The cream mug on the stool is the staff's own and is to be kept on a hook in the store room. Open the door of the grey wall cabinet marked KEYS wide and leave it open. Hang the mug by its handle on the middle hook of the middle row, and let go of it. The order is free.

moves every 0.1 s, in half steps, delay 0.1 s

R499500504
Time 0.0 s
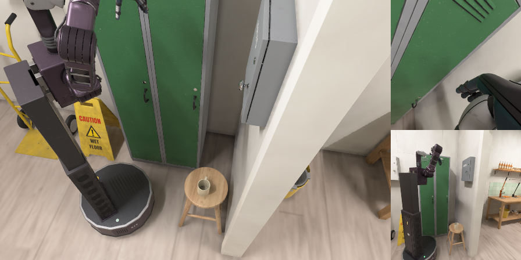C554 R448636474500600500582500557080t513490603i518589604m503590605r489590602l476588586e428611396

R499502504
R499510504e501510498
R499520502e501522498
R499530502e500534500
R499538502e500542500
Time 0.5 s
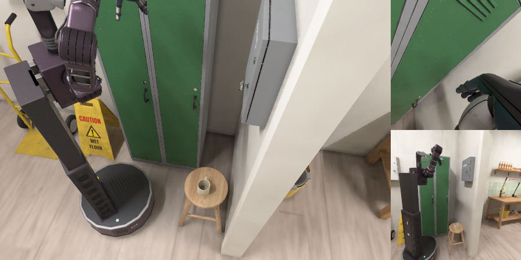C554 R448638474500600500582500557080t513490603i518589604m503590605r489590602l476588586e429613396

R499548504e501546498
R497556503e501548496
R497554503e501548496
R499552502e501548498
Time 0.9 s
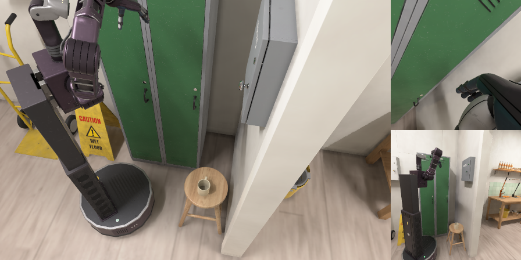C554 R448647474500600500582500557080t513490603i518589604m503590605r489590602l476588586e429622395

R499548502e503548499
R499546504e503546499
R499544504e500544500
R499544504e500544500
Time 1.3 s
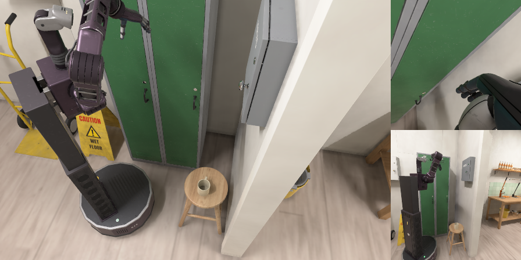C554 R448657474500600500582500557080t513490603i518589604m503590605r489590602l476588586e429631395

R497542501e500546500
R497546501e501546498
R499544502e500544500
R499542504e500544500
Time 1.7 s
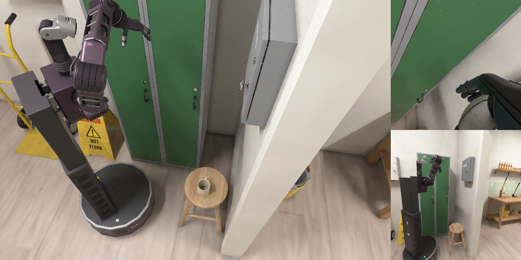C554 R447666474500600500582500557080t513490603i518589604m503590605r489590602l476588586e429640395

R499542504e500544500
R499542504e500544500
R499544502e501546498
R499544502e501546498
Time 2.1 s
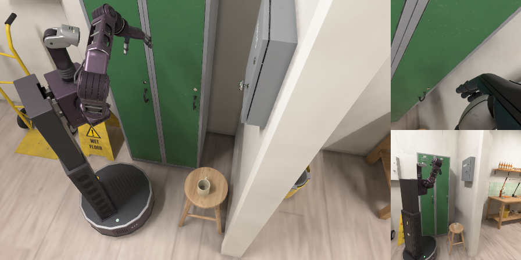C554 R448675474500600500582500557080t513490603i518589604m503590605r489590602l476588586e429649395

R499544502e501546498
R499546504e500546500
R499546504e500546500
R499546504e500546500
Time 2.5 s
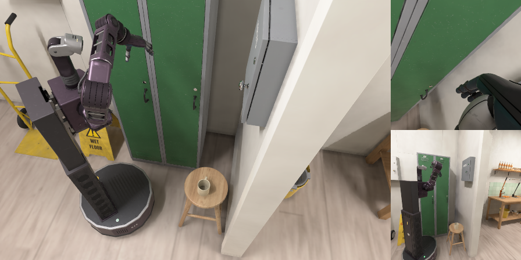C554 R448684474500600500582500557080t513490603i518589604m503590605r489590602l476588586e429658395

R499544502e503546499
R497544501e503546499
R497538501e500544500
R499530502e497542503
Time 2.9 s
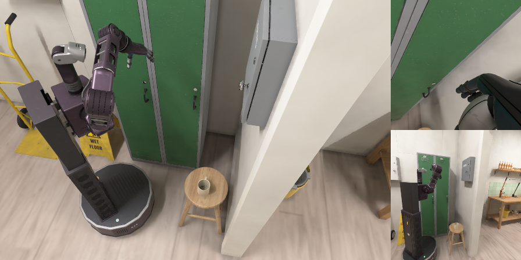C554 R448694474500600500582500557080t513490603i518589604m503590605r489590602l476588586e429669395

R499520504e497528501
Re500512500
hold
hold
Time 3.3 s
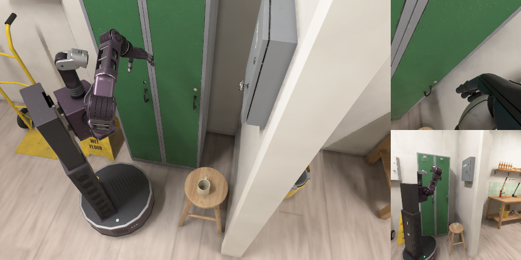C554 R448697474500600500582500557080t513490603i518589604m503590605r489590602l476588586e428672396

hold
R520498496506500494500t500505501i500495501m500494500r500494500l500496502
R545494489513500485500t500512501i500488501m500488500r500488500l500491504
R571488482521500479500t500512501i500487501m500488500r500488500
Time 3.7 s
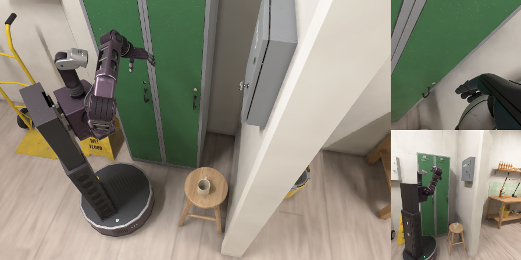C554 R450697474503600503582496557080t513493604i518585605m503586605r490586602l476585587e429673395

R585486477525500474500t500512500i500489500m500488500r500488500l500494503
R593482473526502471500t500506500i500498500m500498500r500494500l501495502
R594478469523504467500t501521499i500491500m500495500r500496500l501494502
R594472463517506466500t500506500i500498500m500498500
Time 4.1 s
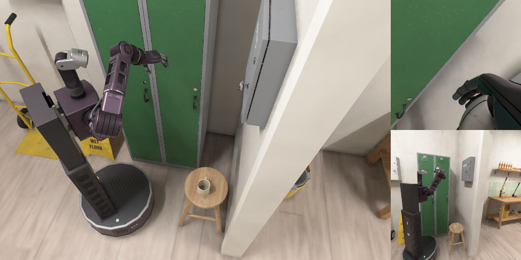C554 R468693469520596519580473554055t513507605i518574606m503575605r490573602l477576591e434680386

R592466456512510462500t501518497i500489499m500492499
R587460452506514462500t500492500i500502500m500499500
R580458448499516462500
R570456445495518463500t499488501i500505500
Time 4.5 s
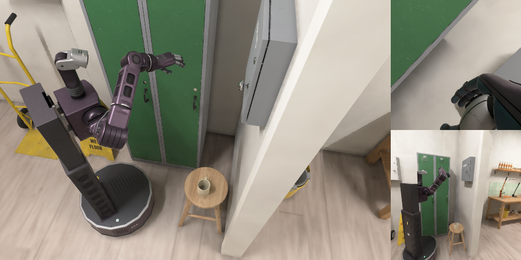C554 R486686459544587523573450546040t513516604i518568606m503570605r490572602l477573592e437687379

R564456443495520463500
R559458441493518462500e508524482
R555462440491518463500e510528480
R553464439491516463500
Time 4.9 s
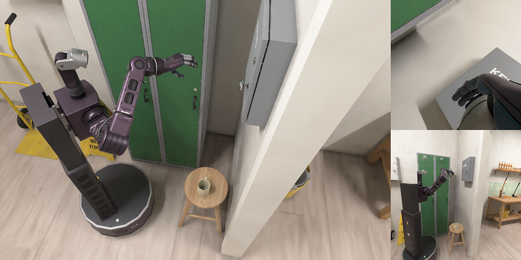C554 R501676445569572511563434540050t512508605i518571605m503571605r490572602l477573592e438692374

R553464439491516463500
R550466440491512462500
R550468440489510461500
R550468440489508461500
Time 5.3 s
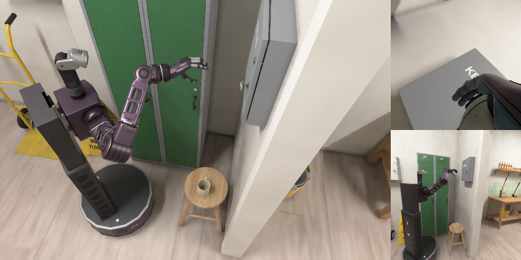C554 R512669432585552500548422541051t512508605i518571605m503571605r490572602l477573592e441699370

R550468440489508463500
R550466440487508462500
R550464442487506462500
R543470451487504469500
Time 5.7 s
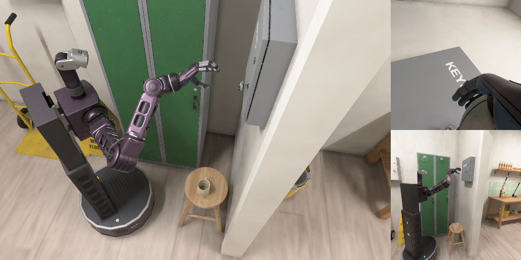C554 R523661420595529492529416546051t512508605i518571605m503571605r490572602l477573592e444707367

R533476462489502474500
R517486480
R506494495
hold
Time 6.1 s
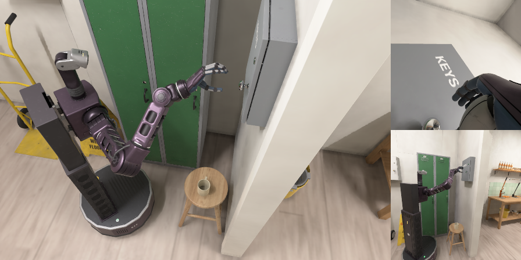C554 R527658414598517491520416550051t512508605i518571605m503571605r490572602l477573592e446711366

hold
hold
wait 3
R498498506
hold
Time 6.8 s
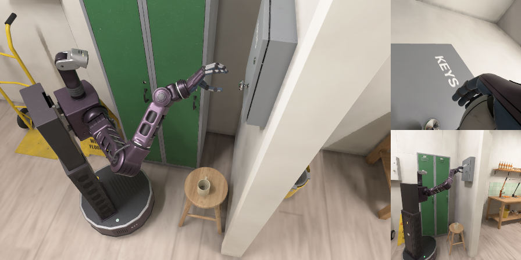C554 R527658414598517491520415550051t512508605i518571605m503571605r490572602l477573592e446711366

hold
hold
R513506500497500497500t500501500r500498500l500499500
R530512497493500496500t500506500i500497500m500498500e515514505
R545518496489500494500t500501500i500499500m500499500r500499500
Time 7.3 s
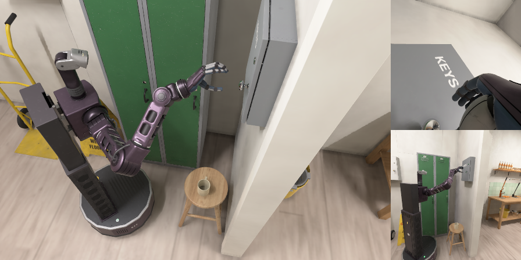C554 R528658414598517490519416550050t512508605i518571605m503571605r490571602l477573592e446711366

R552518495489500496500m500499500
R547512498
R538506499
R529504501
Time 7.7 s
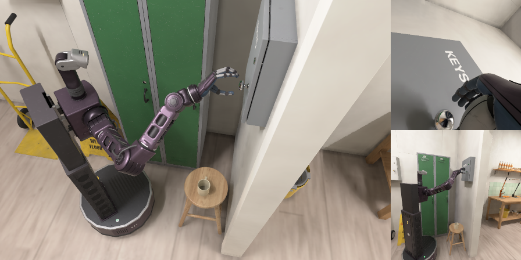C554 R538661413598514489517419556048t512509605i518570605m503570605r490570602l477572592e449711368

R523504501
R512502502
R504500501
hold
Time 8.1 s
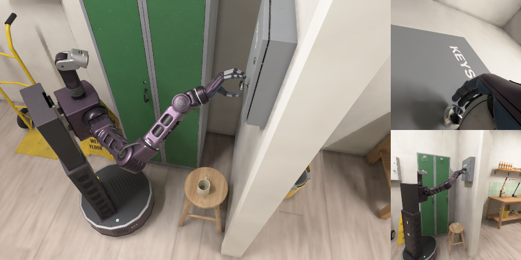C554 R543662412598514489518419556048t512509605i518570605m503570605r490570602l477572592e450710370

Rt500505500i500494500m500494500r500494500l500495500
Rt500511500i500488500m500488500r500488500l500489500
Rt500511500i500488500m500488500r500488500l500489500
Rt500502500i500499500m500499500r500494500
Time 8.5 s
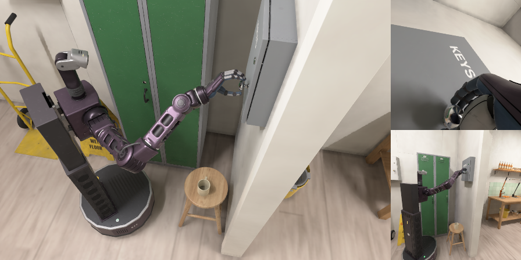C554 R543662412598514489517419556033t512516605i518561606m503563606r490562602l477564592e450710370

Rt501508498i500497499m500499499
Rt503524491i499488496m500494497
Rt505537482i499479493m500489496
Rt504533485i499481494
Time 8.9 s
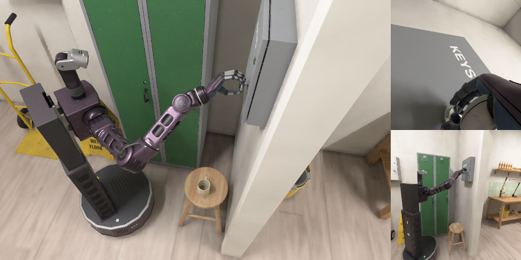C554 R543662412598514489517419556026t513523603i518559605m503562605r490558602l477560592e450710370

Ri499481493m501488496
Rt504533484i499479493m501487496
Rt504532484i499480493
Rt503530486i500482494m501488496
Rt503529487m501489496
Rt503528488i499483495
Rt502521492i498488496m501491497
R495496503t501517494i498491497m500493498
R493494502t501520493i499488497m500492498
Rt502525490i499487496m500491497
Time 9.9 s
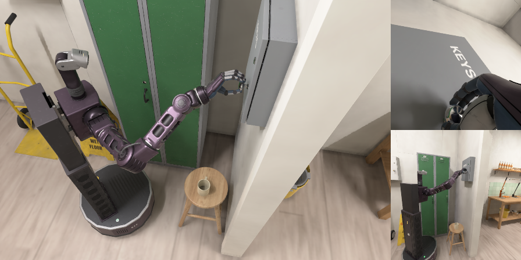C554 R543662412598514489517419556026t513522603i518559604m503562605r490558602l477560592e450710370

Rt503531487i499483495m501489497
Rt503532486
Rt504536483i498478493m501484496r500495500l500495500
Rr500494500
R489494503t504535484i499479493
R477494505499504502500t503533486i500482494m501487496r500495498
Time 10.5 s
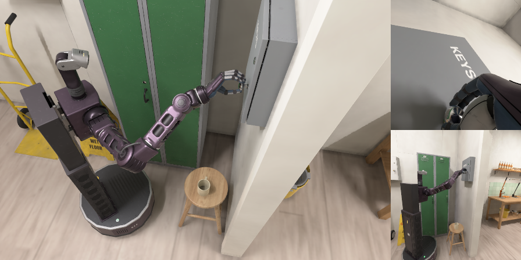C554 R543662413598514490517419556025t513521604i517557605m503561605r489554603l477556592e450710370

R463496511496506507500t503530488i499485495m501488496r500495498
R445496520494510511500t502527491i498486496m501489497r500497499
R432494529493512515500t501524492i499487496r500499500
R423496537491514516500t500523492i499488496m500490497r501500500
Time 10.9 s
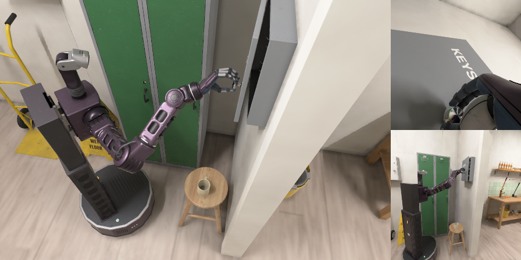C554 R536662415597518484524421557025t514521604i518557605m503560606r489552602l477555592e448708369

R423498543490516512500t499521494i499489497m500491498
R426500548491516503500t498519494i499490497m501492498r500501501e481466509
R433500552492516498500e488468513
R439500554492514493500t496517495
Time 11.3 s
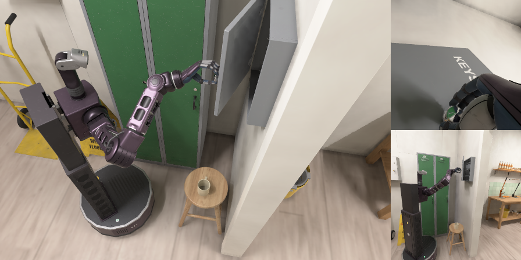C554 R521662423594522473534426558025t515521604i518558605m503560606r489552602l477555592e442701370

R448500551492512491500
R457500543494508492500t496519494
R471500531495506494500t497510498i500494499m500496499
R484498516t500499500i500499500m500499500
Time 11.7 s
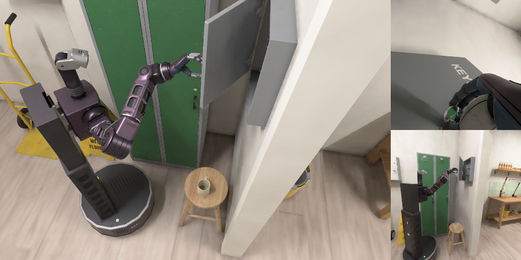C554 R512662432592516464535427558025t515521604i518558606m503560606r489553603l477555592e440694374

Rt500498500i500502500m500502500r500502500l500502500
Rt500496500i500504500m500504500r500505500l500505500
Rt499490500i500510499m500510499r500516500l500514500
Rt498488500i500511499m500508499l500513500
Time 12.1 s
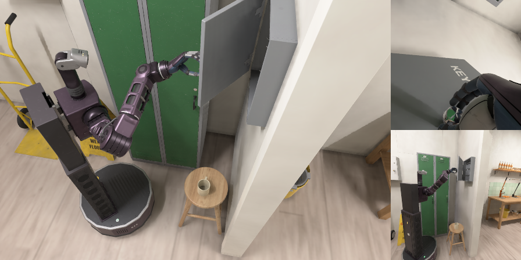C554 R511662433592515463535427558033t516517604i518562606m503564606r489557603l477559592e439692375

Rt498492500i500507500r500511499
Rt498498500m500501500l500505499
hold
R499500502
R492500506
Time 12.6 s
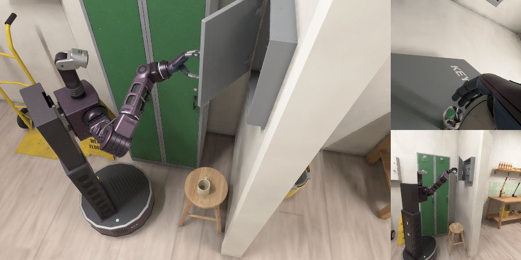C554 R511662433592515464535427559049t513508604i518570606m503570605r489571602l477572592e439692375

R478498516500498500500
R458492512501494496500
R440482496505492491500e472508474
R431472466512488487500e466530456
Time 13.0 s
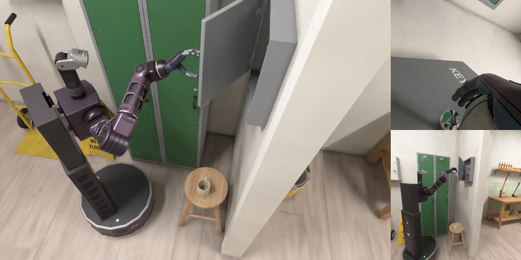C554 R506661434593514466533426559049t513509604i518570606m503570606r489571602l477572591e436692373

R429466438517486485500e475558440
R454466420519486485500e500582441
R496468413520486490500e522586457
R539472416520488496500e533578475
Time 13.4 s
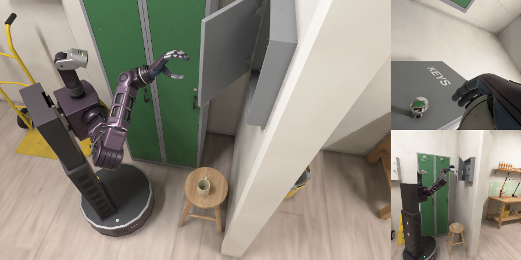C554 R495654422597508476519417552049t513509604i518570606m503570606r489571602l477572591e435706362

R566478422518490502500
R583484436518488504500
R589490451516486503500
R594500473515482505500
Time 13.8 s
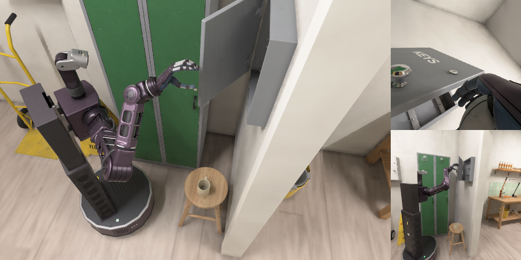C554 R506651408598510485516411544049t513509604i518570606m503570606r489571602l477572591e439713361

R594510496513478504500
R572512519511478504500
R533506534508478501500
R497496541505480497500
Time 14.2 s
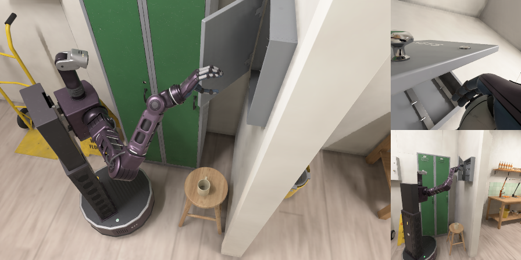C554 R524652406599515500514408537049t513509604i518570606m503570606r489571602l477572591e444714363

R473490540503484497500
R461490536503488497500
R459490535503490497500
R460494542501490496500
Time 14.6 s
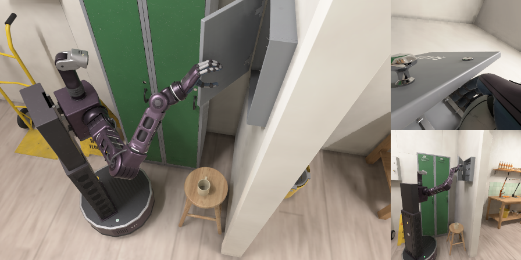C554 R521651413599513511508407535049t513509604i518570606m503570606r489571602l477572591e444713364

R459498550499488497500
R457504558498490499500
R456510566497490501500
R457514570496492501500
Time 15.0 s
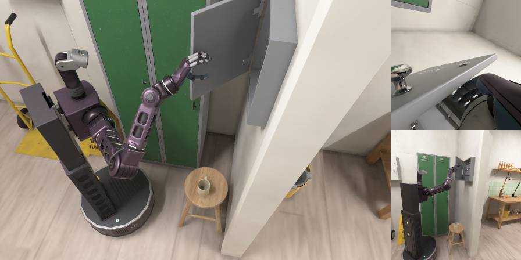C554 R513650422598511518504407536049t513509604i518570606m503570606r489571602l477572591e443712364

R461516571495492503500e505486510
R466516575494492505500e508480515
R474518582492490504500
R481518586492490506500
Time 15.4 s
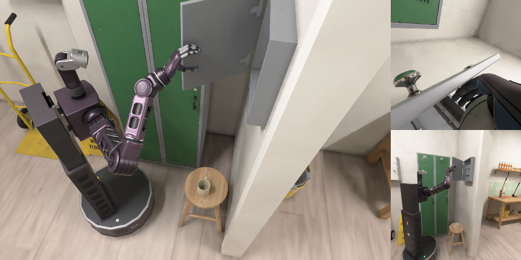C554 R505653436596514523504408538049t513509604i518570606m503570606r489571602l477572591e444708366

R489520589491490508500
R493518590491492508500
R497520589491492508500
R499520584492490506500
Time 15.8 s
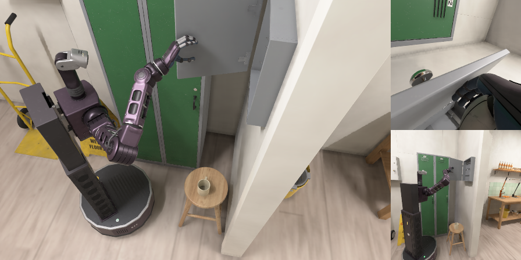C554 R503657453594520528506410544049t513509604i518570606m503570606r489571602l477572591e444699372

R500518573492490506500
R502518566494490506500
R503518564494490505500
R500520552496490505500
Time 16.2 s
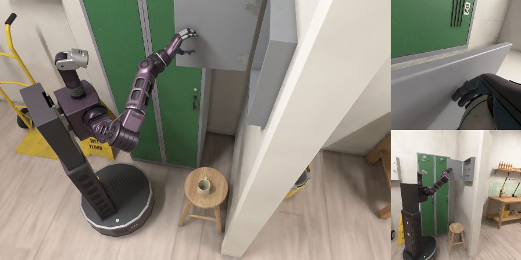C554 R503661468591525532507413549049t513509604i518570606m503570606r489571602l477572591e445691380

R495524530497492503500
R489524501
R488522477499498502500
R489516474
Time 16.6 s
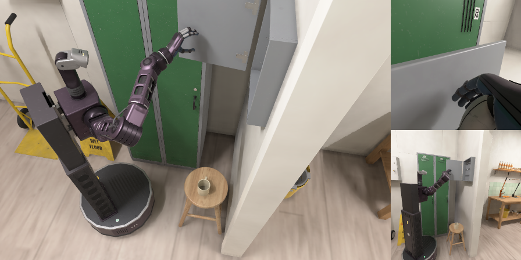C554 R503667474589528537507414551049t513509604i518570606m503570606r489571602l477572591e447692381

hold
hold
R499500504498500499500
hold
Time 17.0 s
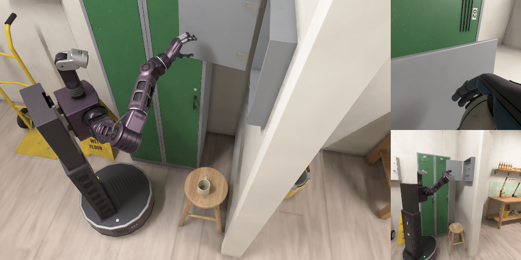C554 R502668471588529537507414551049t513509604i518570606m503570606r489571602l477572591e447693380

hold
hold
hold
hold
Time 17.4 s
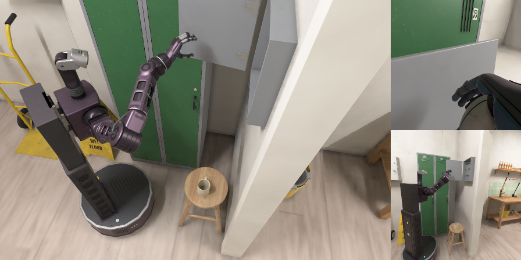C554 R502668471588529537507414551049t513509604i518570606m503570606r489571602l477572591e447693380

R499500502
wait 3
R499502504
R499508504e507514498
R499522502e507528498
R499538502e505542497
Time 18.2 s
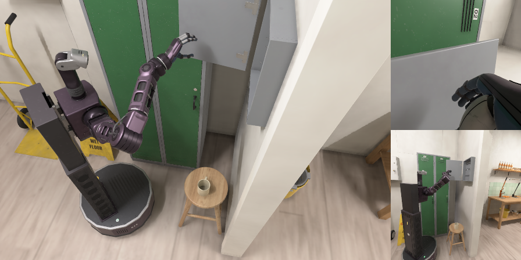C554 R502670471588529537507414551049t513509604i518570606m503570606r489571602l477572591e447694379

R499550502e503550497
R497554503e503552497
R497550503e501548498
R497546503e501548498
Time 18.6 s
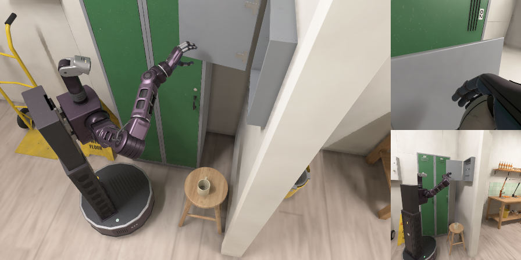C554 R502680471588529537507414551049t513509604i518570606m503570606r489571602l477572591e448703379

R497544501e501546498
R499542502e501544498
R499540502e501544498
R499540502e500544500
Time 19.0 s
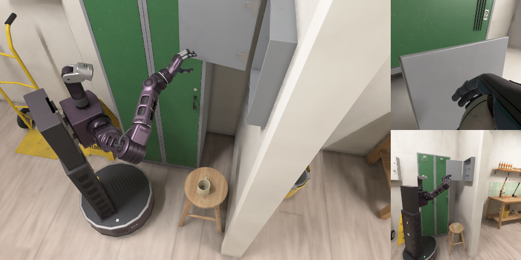C554 R502688471588529537507414551049t513509604i518570606m503570606r489571602l477572591e448712379

R497542503e500544500
R497536503e498542499
R497526503e495534503
R499510502
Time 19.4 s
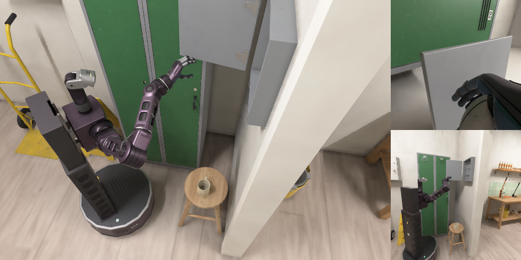C554 R502696471588529537507414551049t513509604i518570606m503570606r489571602l477572591e448720379

hold
hold
hold
hold
hold
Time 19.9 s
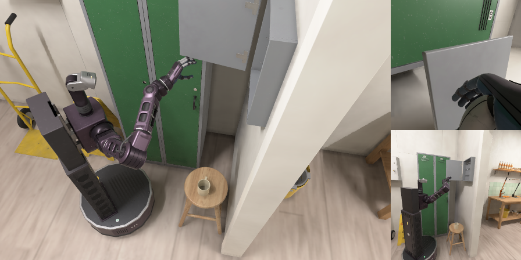C554 R502697471588529537507414551049t513509604i518570606m503570606r489571602l477572591e448722380

Rt500497500i500504499m500501499
Rt499485500i500517497m500511499r500505500l500502500
Rt499472494i500530490m500523495r500518497l499510497
Rt499468487i499530487m500531490r500529492l498520490
Rt500476486i500522488m500528488r501529489l498527482
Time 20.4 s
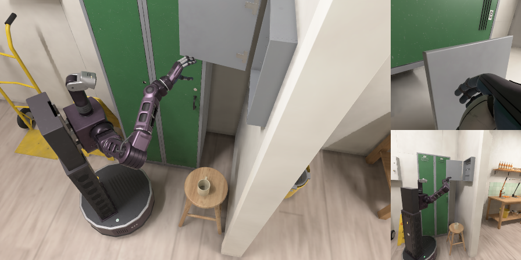C554 R502697471588529537507414551078t512493604i518588602m503582604r489578602l476576591e448722380

Rm500517491r501519491l499519485
Rt501495495m500508495r500512493l500510491
Rt501498498r500506496l499505494
R499502502t500501501i500496503m500496503r500496503l501499502
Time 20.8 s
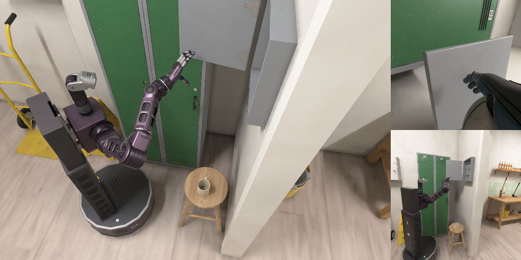C554 R502697471588529537507414551080t512470590i518609590m503609592r490608590l475602574e448722380

R507520498499498504500t500508507i500489508m500489508r500494504l502496505
R516546495494496511500t500509507i500499500m500499500r500495504l501497503
R529576488491494516500t500512507i499495503m500498501r500496503l501497503
R539596483488492519500t500500499i500497503m500496503r500496503l500497503
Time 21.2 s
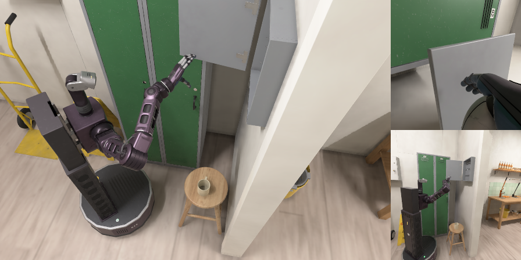C554 R504701470587532537509415553080t513475595i518603595m503603597r490605593l476599576e448724378

R543608482486490523500t500499499i500497503m500496504r500496503
R544610480488490525500t500498499i500497502m500496503l500499501
R540612479490492526500
R538610474490494526500t500502502i500498501
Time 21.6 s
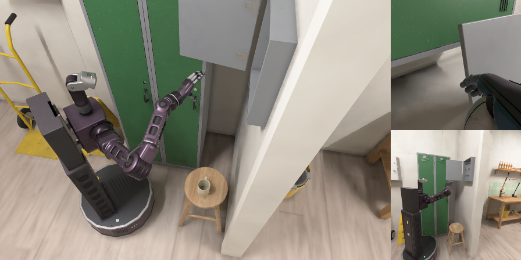C554 R513725466577550540519423561080t513478596i518600598m503600599r490600596l476596579e452736372

R535610469491496529500t500509504i500494503m500496501
R532608466492498531500t500499499i500500501m501500500e500540479
R525608460494502534500t500502501i500500501m500499500e498540480
R521606454493506536500t500498499i500502499m500502500e495542477
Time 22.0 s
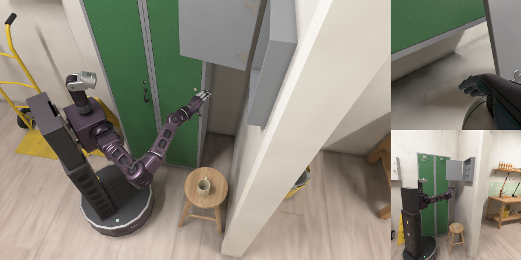C554 R519744460567564539529430565080t513482599i518596600m503597600r490600597l476596579e452743369

R516606450495508536500m500501500e493548477
R510608449497510535500e486540477
R504608449500512534500t500499500e479514481
R499606449502516534500
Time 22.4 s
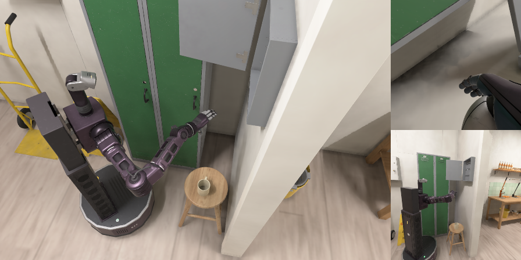C554 R522769449549580534550442564080t513481598i518598599m503599600r490600597l476596579e450753364

R497610449502518534500
R499612451502518532500
R501614456503518530500
R503616459503518530500
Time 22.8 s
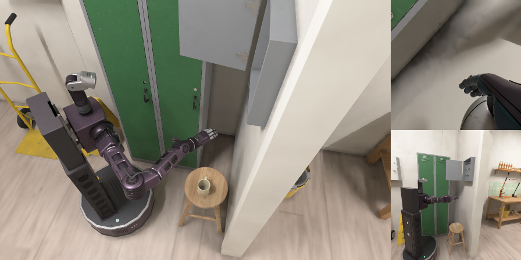C554 R521791438534588532569453555080t513480598i518598599m503599600r490600597l476596579e447753362

R503616465506518529500
R504618468506518529500
R507620473506520527500
R508618475505520525500
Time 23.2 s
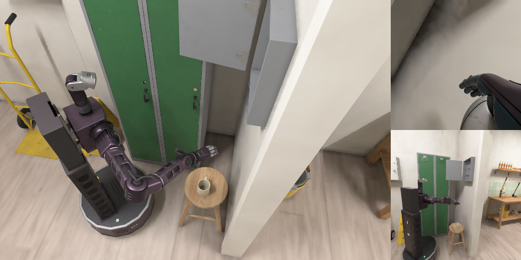C554 R521812432521592533582465546080t513480598i518598599m503599600r490600597l476596579e449758362

R509618480505520523500
R508618482505520523500
R507620483506520521500
R505622483508520521500
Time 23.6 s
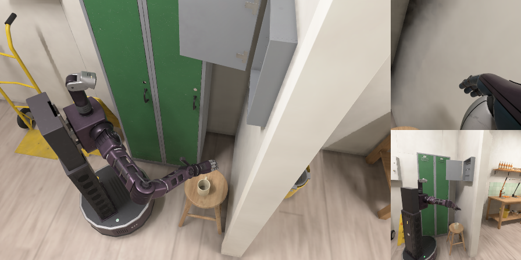C554 R523839427509593536593479531080t513480598i518598599m503599600r490600597l476596579e455772365

R504620482509522518500
R500618479510524516500
R495620477510524516500e490596518
R493618475510526514500e478606518
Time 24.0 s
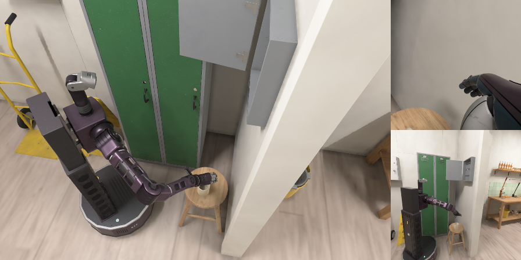C554 R524860424504591540598488518080t513480598i518598599m503599600r490600597l476596579e457783369

R491606474509524511500e473596519
R493584481506520508500
R495550490503512505500
R499520497
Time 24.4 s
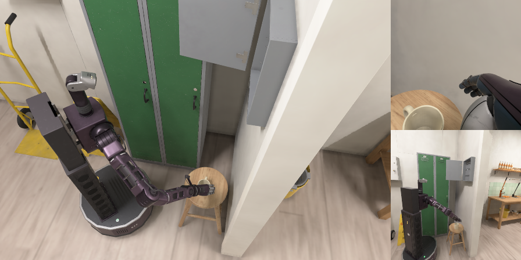C554 R522882419502589546600497501080t513480598i518598599m503599600r490600597l476596579e453802374

R500502500500502500500
R499498502
hold
hold
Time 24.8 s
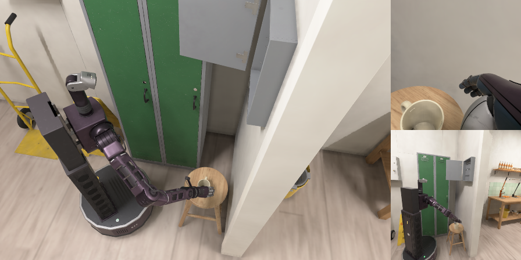C554 R522884418503589546600498499080t513480598i518598599m503599600r490600597l476596579e453803374

R498506506507506498500
R499512510513514498500
R497520516521520498500
R498522518526524498500
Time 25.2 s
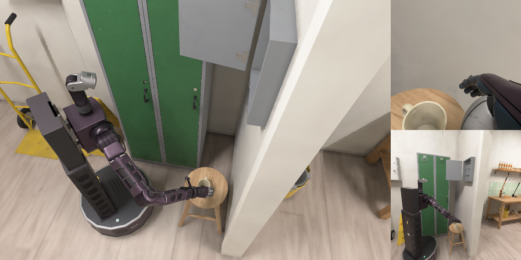C554 R522885420506586551600497493080t513480598i518598599m503599600r490600597l476596579e450806374

R497528522528528498500
R498534525526528498500
R504546535521522498500
R509552545513514498500
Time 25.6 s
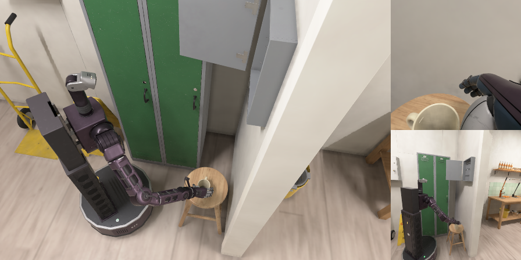C554 R522891425517575564597499475080t513480598i518598599m503599600r490600597l476596579e442820380

R510548547
R508538540502502501500
R507528530e524508543
R506520521e521502532
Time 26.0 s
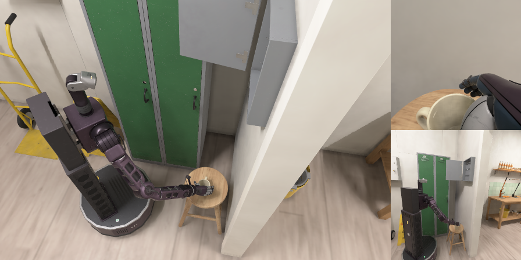C554 R524900433520572567596500471080t513480598i518598599m503599600r490600597l476596579e443828392

R503510511e513500519
Re504500508
hold
Rt500504502i500494504m500494504r500494504l500494504
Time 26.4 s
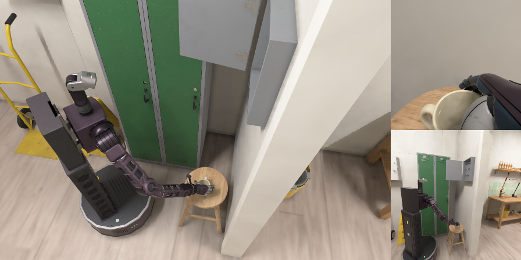C554 R525902435520572567596500471080t513480598i518598599m503599600r490600597l476596579e446828396

Rt500512505i500488506m500488505r500488506l500490507
Rt500511505i500487505m500488504r500487505l500490507
Ri500487503m500488502r500488502l500491506
Rt500493497i500503499m500488501r500488500l501493504
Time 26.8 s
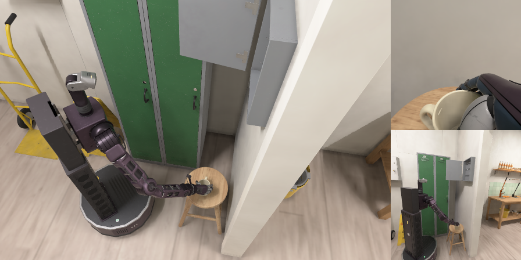C554 R525902435520572567596500471080t512489602i518587604m503587605r490587602l476586587e446828396

Rt500506501i500494502m500498501r500494500
Rt501526504i499484503m500498501r500498500
Rt501543501i499473502m500492500r500494501
Rt501544498i499473500m500489499r500491501
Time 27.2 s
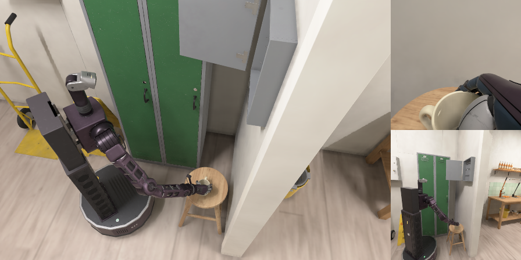C554 R525902435520572567596500471073t513496604i518582605m504581606r490581602l477581590e446828396

Rt501539497i499473500r500490501
Rt501536498m500489500r501489500
hold
Rt499533498i498476501
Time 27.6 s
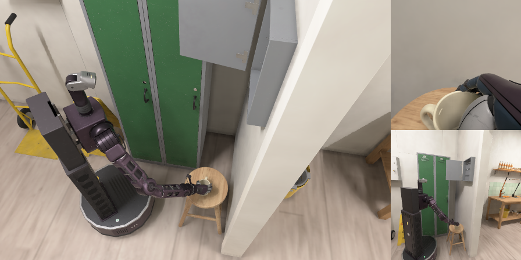C554 R525902435521572567596499471069t514499604i519581605m503581606r489581602l477581590e446828396

hold
R497500501t499535497i498475500
R497492501e502490501
R497480501m501488499l500497501e502476501
R499464502e504462501
R499452502t499530498i498480500m501489499r503488500l501498501e501456498
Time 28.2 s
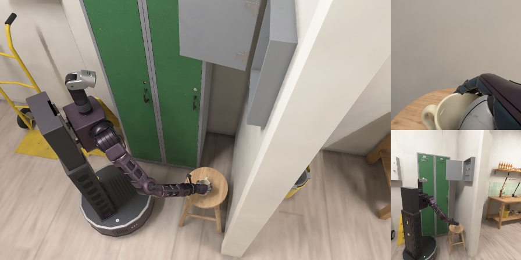C554 R525900435520572567596500471065t513502604i519578606m503580606r488581602l476580590e446827396

R498440499t498526499i498482501m501490499l501501500e495454490
R498438499t498523500i498483501m501491499e492454487
R498444499t498523500i498483501r503489501l501498501e496454492
R499452502m501492500l501497501e501454498
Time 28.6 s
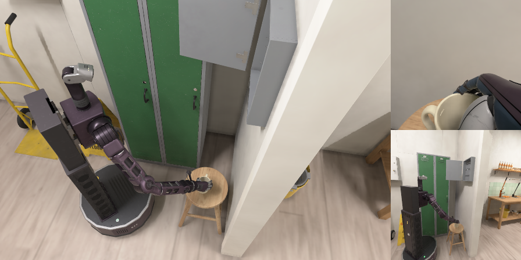C554 R525888435520572567596500471066t512500604i519578606m504580606r489581602l476580590e445816395

R497454501t499528499i498482500m500491499r502488500e501454498
R497454501t500530499i498481500m500490499r502489500e502454501
R498452499t500531498i498480500l501501500e502452501
R497452501r502488500e502452501
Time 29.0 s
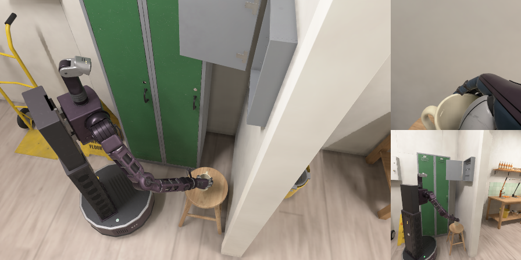C554 R525880435520572567596500471066t512500604i518577606m503579606r489580602l476579590e445809395

R497450501t500530499i498481500e501454498
R497450501t500529499i498482500r502489500l502496501e501454498
R498450499t500527499m500491499e501454498
R500452500l502499501e502452501
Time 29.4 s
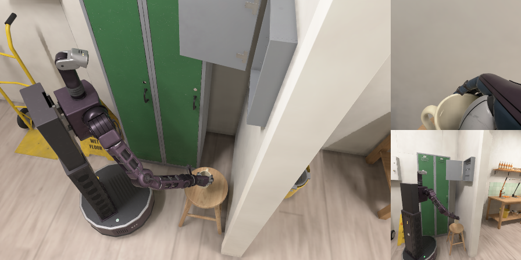C554 R525871435520572567596500471066t513500604i518577606m503579606r489580602l476579590e444800395

R500454500e502454501
R497456501e502456501
R497452501t498526500i498483501m501492500r502489500l501500500e501454498
R497452501e501454498
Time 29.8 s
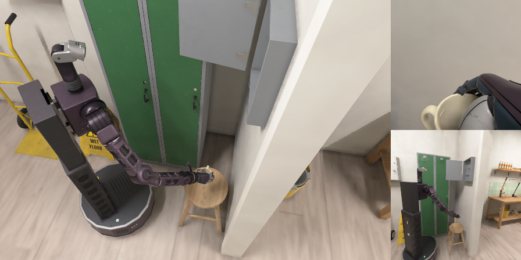C554 R525862435520572567596500471065t513500604i518577606m503579606r489580602l477579590e445791395

R497454501e502454501
R497458501t500531498i498479499m501490499r503488500l501498501e505454504
R497464501t500534498i498478499e512452510
R498476499l501497501e510468507
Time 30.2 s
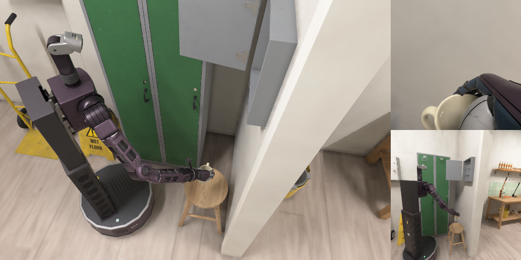C554 R525853435520572567596500471065t512500604i518576606m504579606r489580602l477580590e445780396

Rt501532498i498481500r502488500e507484504
Rt501531498
Rt501530499i498482500l501501500
hold
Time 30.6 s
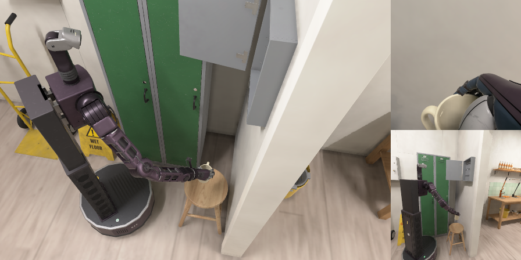C554 R525852435520572567596500471065t512500604i517577606m504579606r489580602l477579590e446778397

Rt500528499m500492499l501498501
hold
R505480504504500499500t499527499i499482500
R515456507513500500500l502499500
R529426509521498500500m500492500
R536404511527498500500t499526500
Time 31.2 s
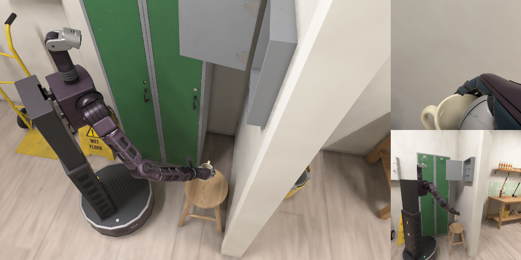C554 R527848436520569569596501471065t513500604i517577606m503579606r489580602l476579590e447776395

R542390513529498501500
R541386515530498503500
R539384516529498503500t498530499m501492499l502500500
R537384516528500505500t498533498i499481500m501491499
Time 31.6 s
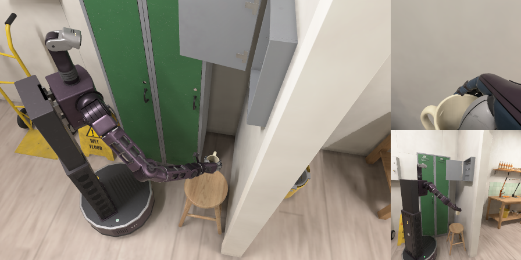C554 R535828438519555581596507473066t513499604i517577606m503579606r490579602l477579590e454765387

R534384517525502506500r502488500l501500500
R534382519523502507500t499531498l501497501
R529384520523502507500t499530499l501496502
R528382517523504507500t499528499i498482500
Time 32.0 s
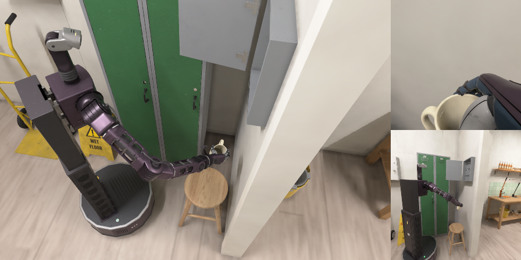C554 R543805442518540590595515474065t512500604i518577606m504579606r489580602l477580590e461751383

R524382518523504507500
R520380517521506507500t499527499m500492499r502488500l502499500
R515378517521506507500
R511378518520508509500
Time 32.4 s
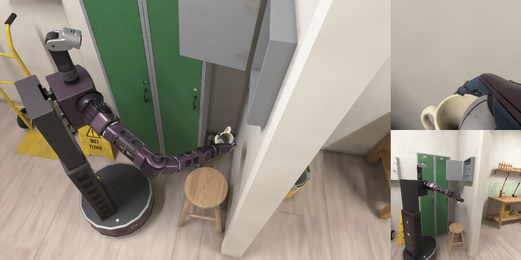C554 R549782445519527594594524474065t512500604i517577606m503579606r489580602l476579590e465739380

R507378517518510508500
R501378517518510510500
R495376515516510509500t498526500i499483501m500492500
R489378513515510511500
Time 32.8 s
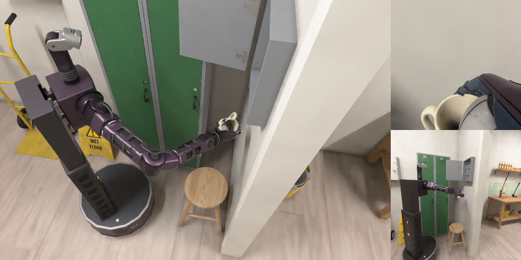C554 R552758448524516596590533472065t513500604i517577606m503579606r489580602l477580590e465729377

R484376510515512511500
R479376508513512512500t498531498i499480499m501491499
R474376502511512512500t498533498i499479499r502488500
R469380499511510512500m501491499l501498501
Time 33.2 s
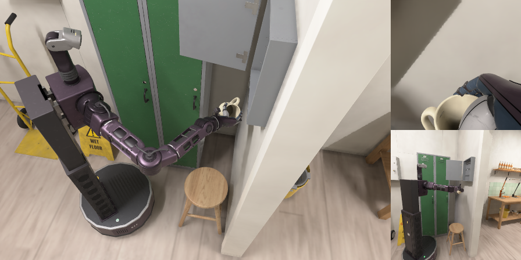C554 R550734450531509595584543468066t512499604i517577607m503578607r489579602l477580590e464723374

R464380495513510511500i499481500
R461382492512510510500t499531498i499482500
R462380488512512510500t499530499l501497501
R467382485512512510500
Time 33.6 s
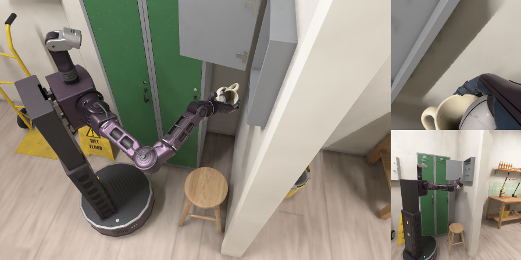C554 R543707448539504592577553465065t511500604i518577606m503579606r489580602l477580590e463718373

R475382480515514507500t500528499i498482500m500491500l501496502e510474514
R485380474515516505500l501499500e513472519
R496384472518518502500t500529499l501496501e519470527
R506386466520520498500t500529499l501498501e521470532
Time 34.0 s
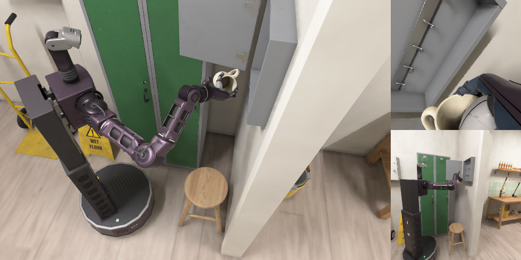C554 R539687444547499588571559463065t512500604i517577606m503579607r489580602l476579590e465714375

R518388462520522496500e522468536
R523390459521522494500e521464538
R524404464521520494500
R522418469519518493500
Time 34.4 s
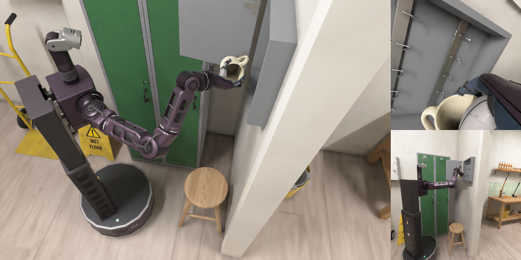C554 R544662435560485579567563461065t512500604i517577606m503579607r489580602l476579590e470705384

R513446479512514495500
R505474491
R498492499
hold
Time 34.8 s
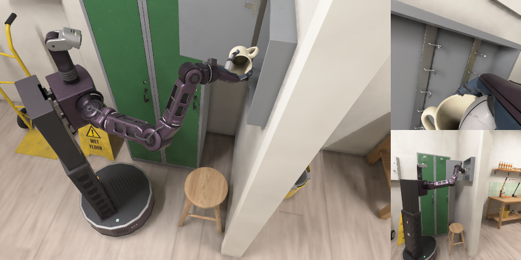C554 R547653431565479573565564460065t512500604i517577606m503579607r489580602l476579590e472703387

Rt499530498i499481500l502497501
hold
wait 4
R500496500
R503496497
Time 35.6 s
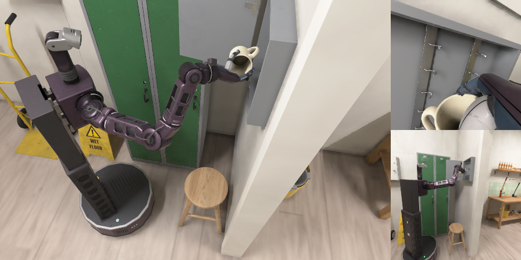C554 R547653431565479573565564460065t513500604i517577606m503579607r489580602l477579590e472703388

R508496496
R507496498
R507496498
R507496498
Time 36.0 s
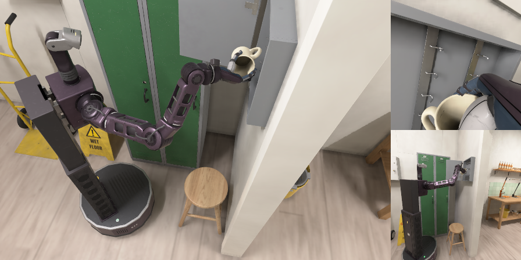C554 R549653430565479573565564460065t513500604i517577606m503579607r489580602l477579590e472702388

R508496496
R508496496
R507496498
R507496498
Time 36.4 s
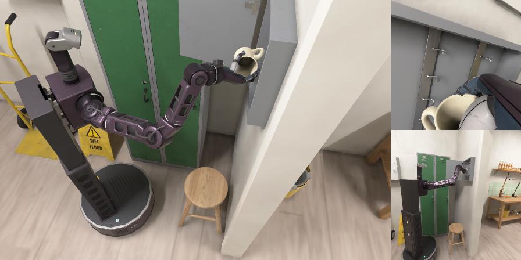C554 R551653429565479573565564460065t513500604i517577606m503579607r489580602l477579590e472702389

R507496498
R509498499
R508498501
R508498501
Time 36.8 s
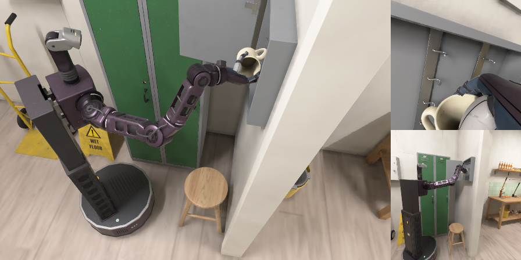C554 R554653429565479573565564460065t513500604i517577606m503579607r489580602l477579590e473701390

R506500500
R504502499i498482500r502487501l500496501
R504504499
R503506499
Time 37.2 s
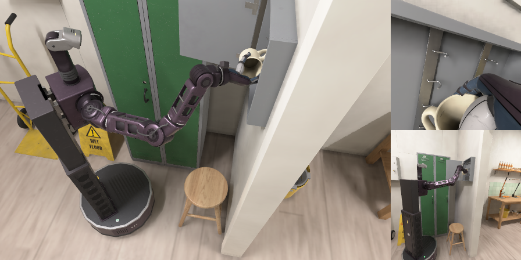C554 R556653428565479573565564460065t512501604i517578606m503579607r489580603l477578590e473701391

R500508500r502487501l501499500
R496510501
R496510501t499527499i499482500m501491499r502488501
R496506501
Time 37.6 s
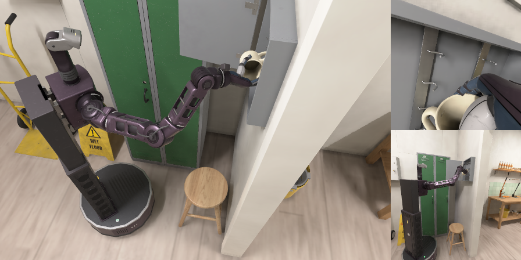C554 R556655428565479573566564460065t512501604i517578606m503579607r489581603l477579590e473703390

R496496501
hold
hold
hold
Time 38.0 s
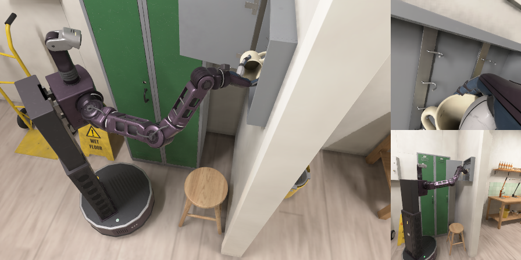C554 R556655428565479573565564460065t511501604i518577606m504579607r490581603l477579590e473702390

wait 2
Rt500516501i499490501m500495500r501493501l500500501
Rt500503500i500498500m500499500r500499500
Rt500498500i500501500m500502500r500502500l500501500
Rt500496500i500503500m500503500r500503500l501501499
R497498501t500491500i499504500m500508499r500506499l501506497
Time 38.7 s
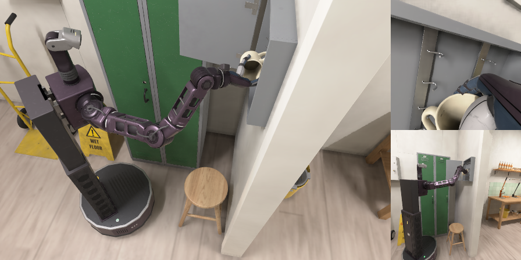C554 R556655428565479573565564460070t511499604i518581606m503582607r489583603l476582589e473702390

Rt501481494i499521491m500521491r501517493l500517488
Rt502479489i499524487m500515493r500517492l498520485
Rt501488493i500518489m500509495r500509495l499512490
Rt500498498i500502498r500503498l500503498
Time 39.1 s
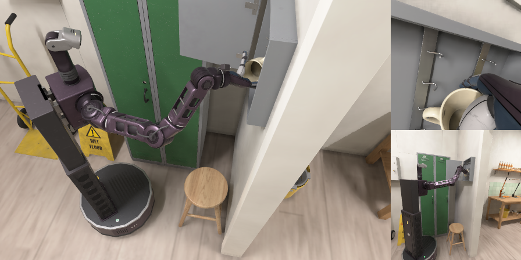C554 R556655428565479573565564460080t512477597i517602596m503599600r490601596l476599577e473702391

Ri501496503l500498501
Rt500502501l500498501
Rt501501500r500499500
R494500500l500499501
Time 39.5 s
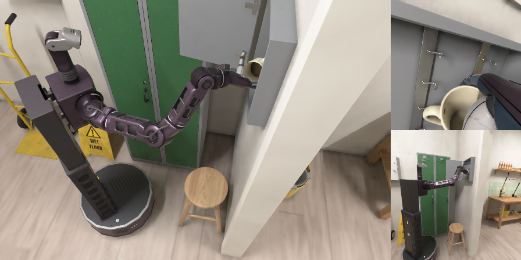C554 R556655428565479573565564460080t512478597i518601598m503600599r490602595l476597578e473702391

R491500495i500499500l500499502
R485502489r500499501
R480504483l500501500
R478506478
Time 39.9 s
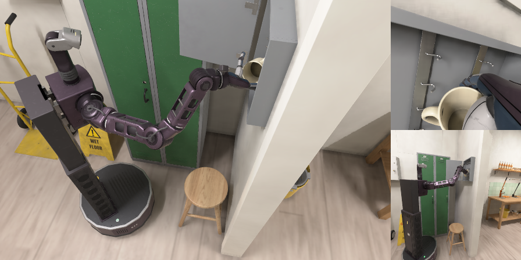C554 R555656427565479573565564460080t513479597i518599598m503600599r490601596l476597579e473703389

R476506478
R472506474
R463508470
R450510465
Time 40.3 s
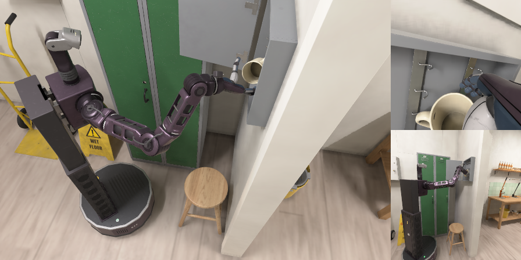C554 R550657422565479573565564460080t513479597i518599598m503600599r490600596l476597579e470705384

R436510465
R423508471
R410506480
R407506488
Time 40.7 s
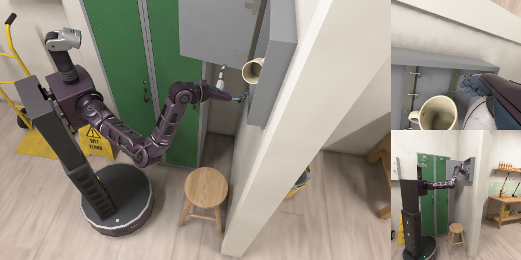C554 R537659415565478572565564460080t513479597i518599598m503600599r490600596l476597579e463709374

R418506493
R440504496
R469502499
hold
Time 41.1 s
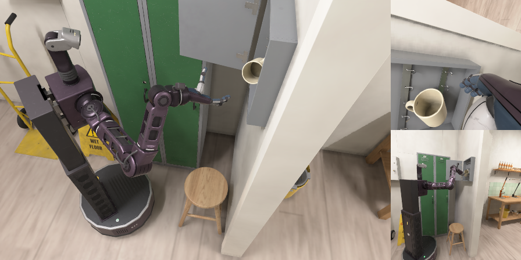C554 R523660413566478572565564460080t513479597i518599598m503600599r490600596l476597579e455711366

R499500504
hold
hold
hold
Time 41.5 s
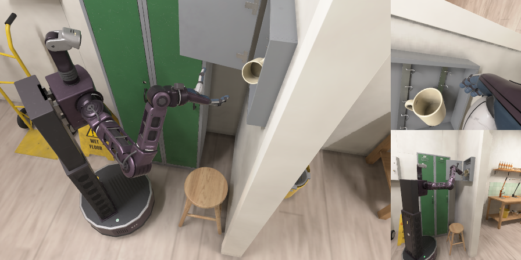C554 R523661413565479573565564460080t513479597i518599598m503600599r490600596l476597579e454712365

hold
hold
hold
hold
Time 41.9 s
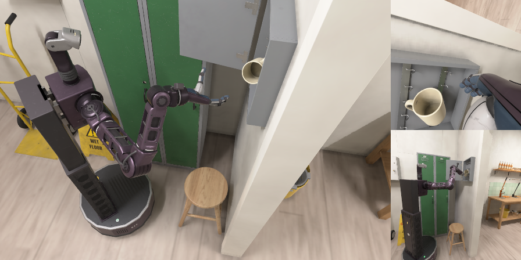C554 R523661413565479573565564460080t513479597i518599598m503600599r490600596l476597579e454712365

hold
hold
hold
hold
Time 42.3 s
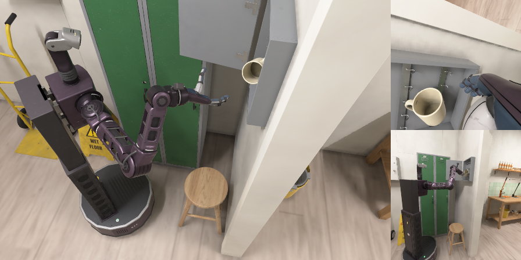C554 R523661413565479573565564460080t513479597i518599598m503600599r490600596l476597579e454712365

done
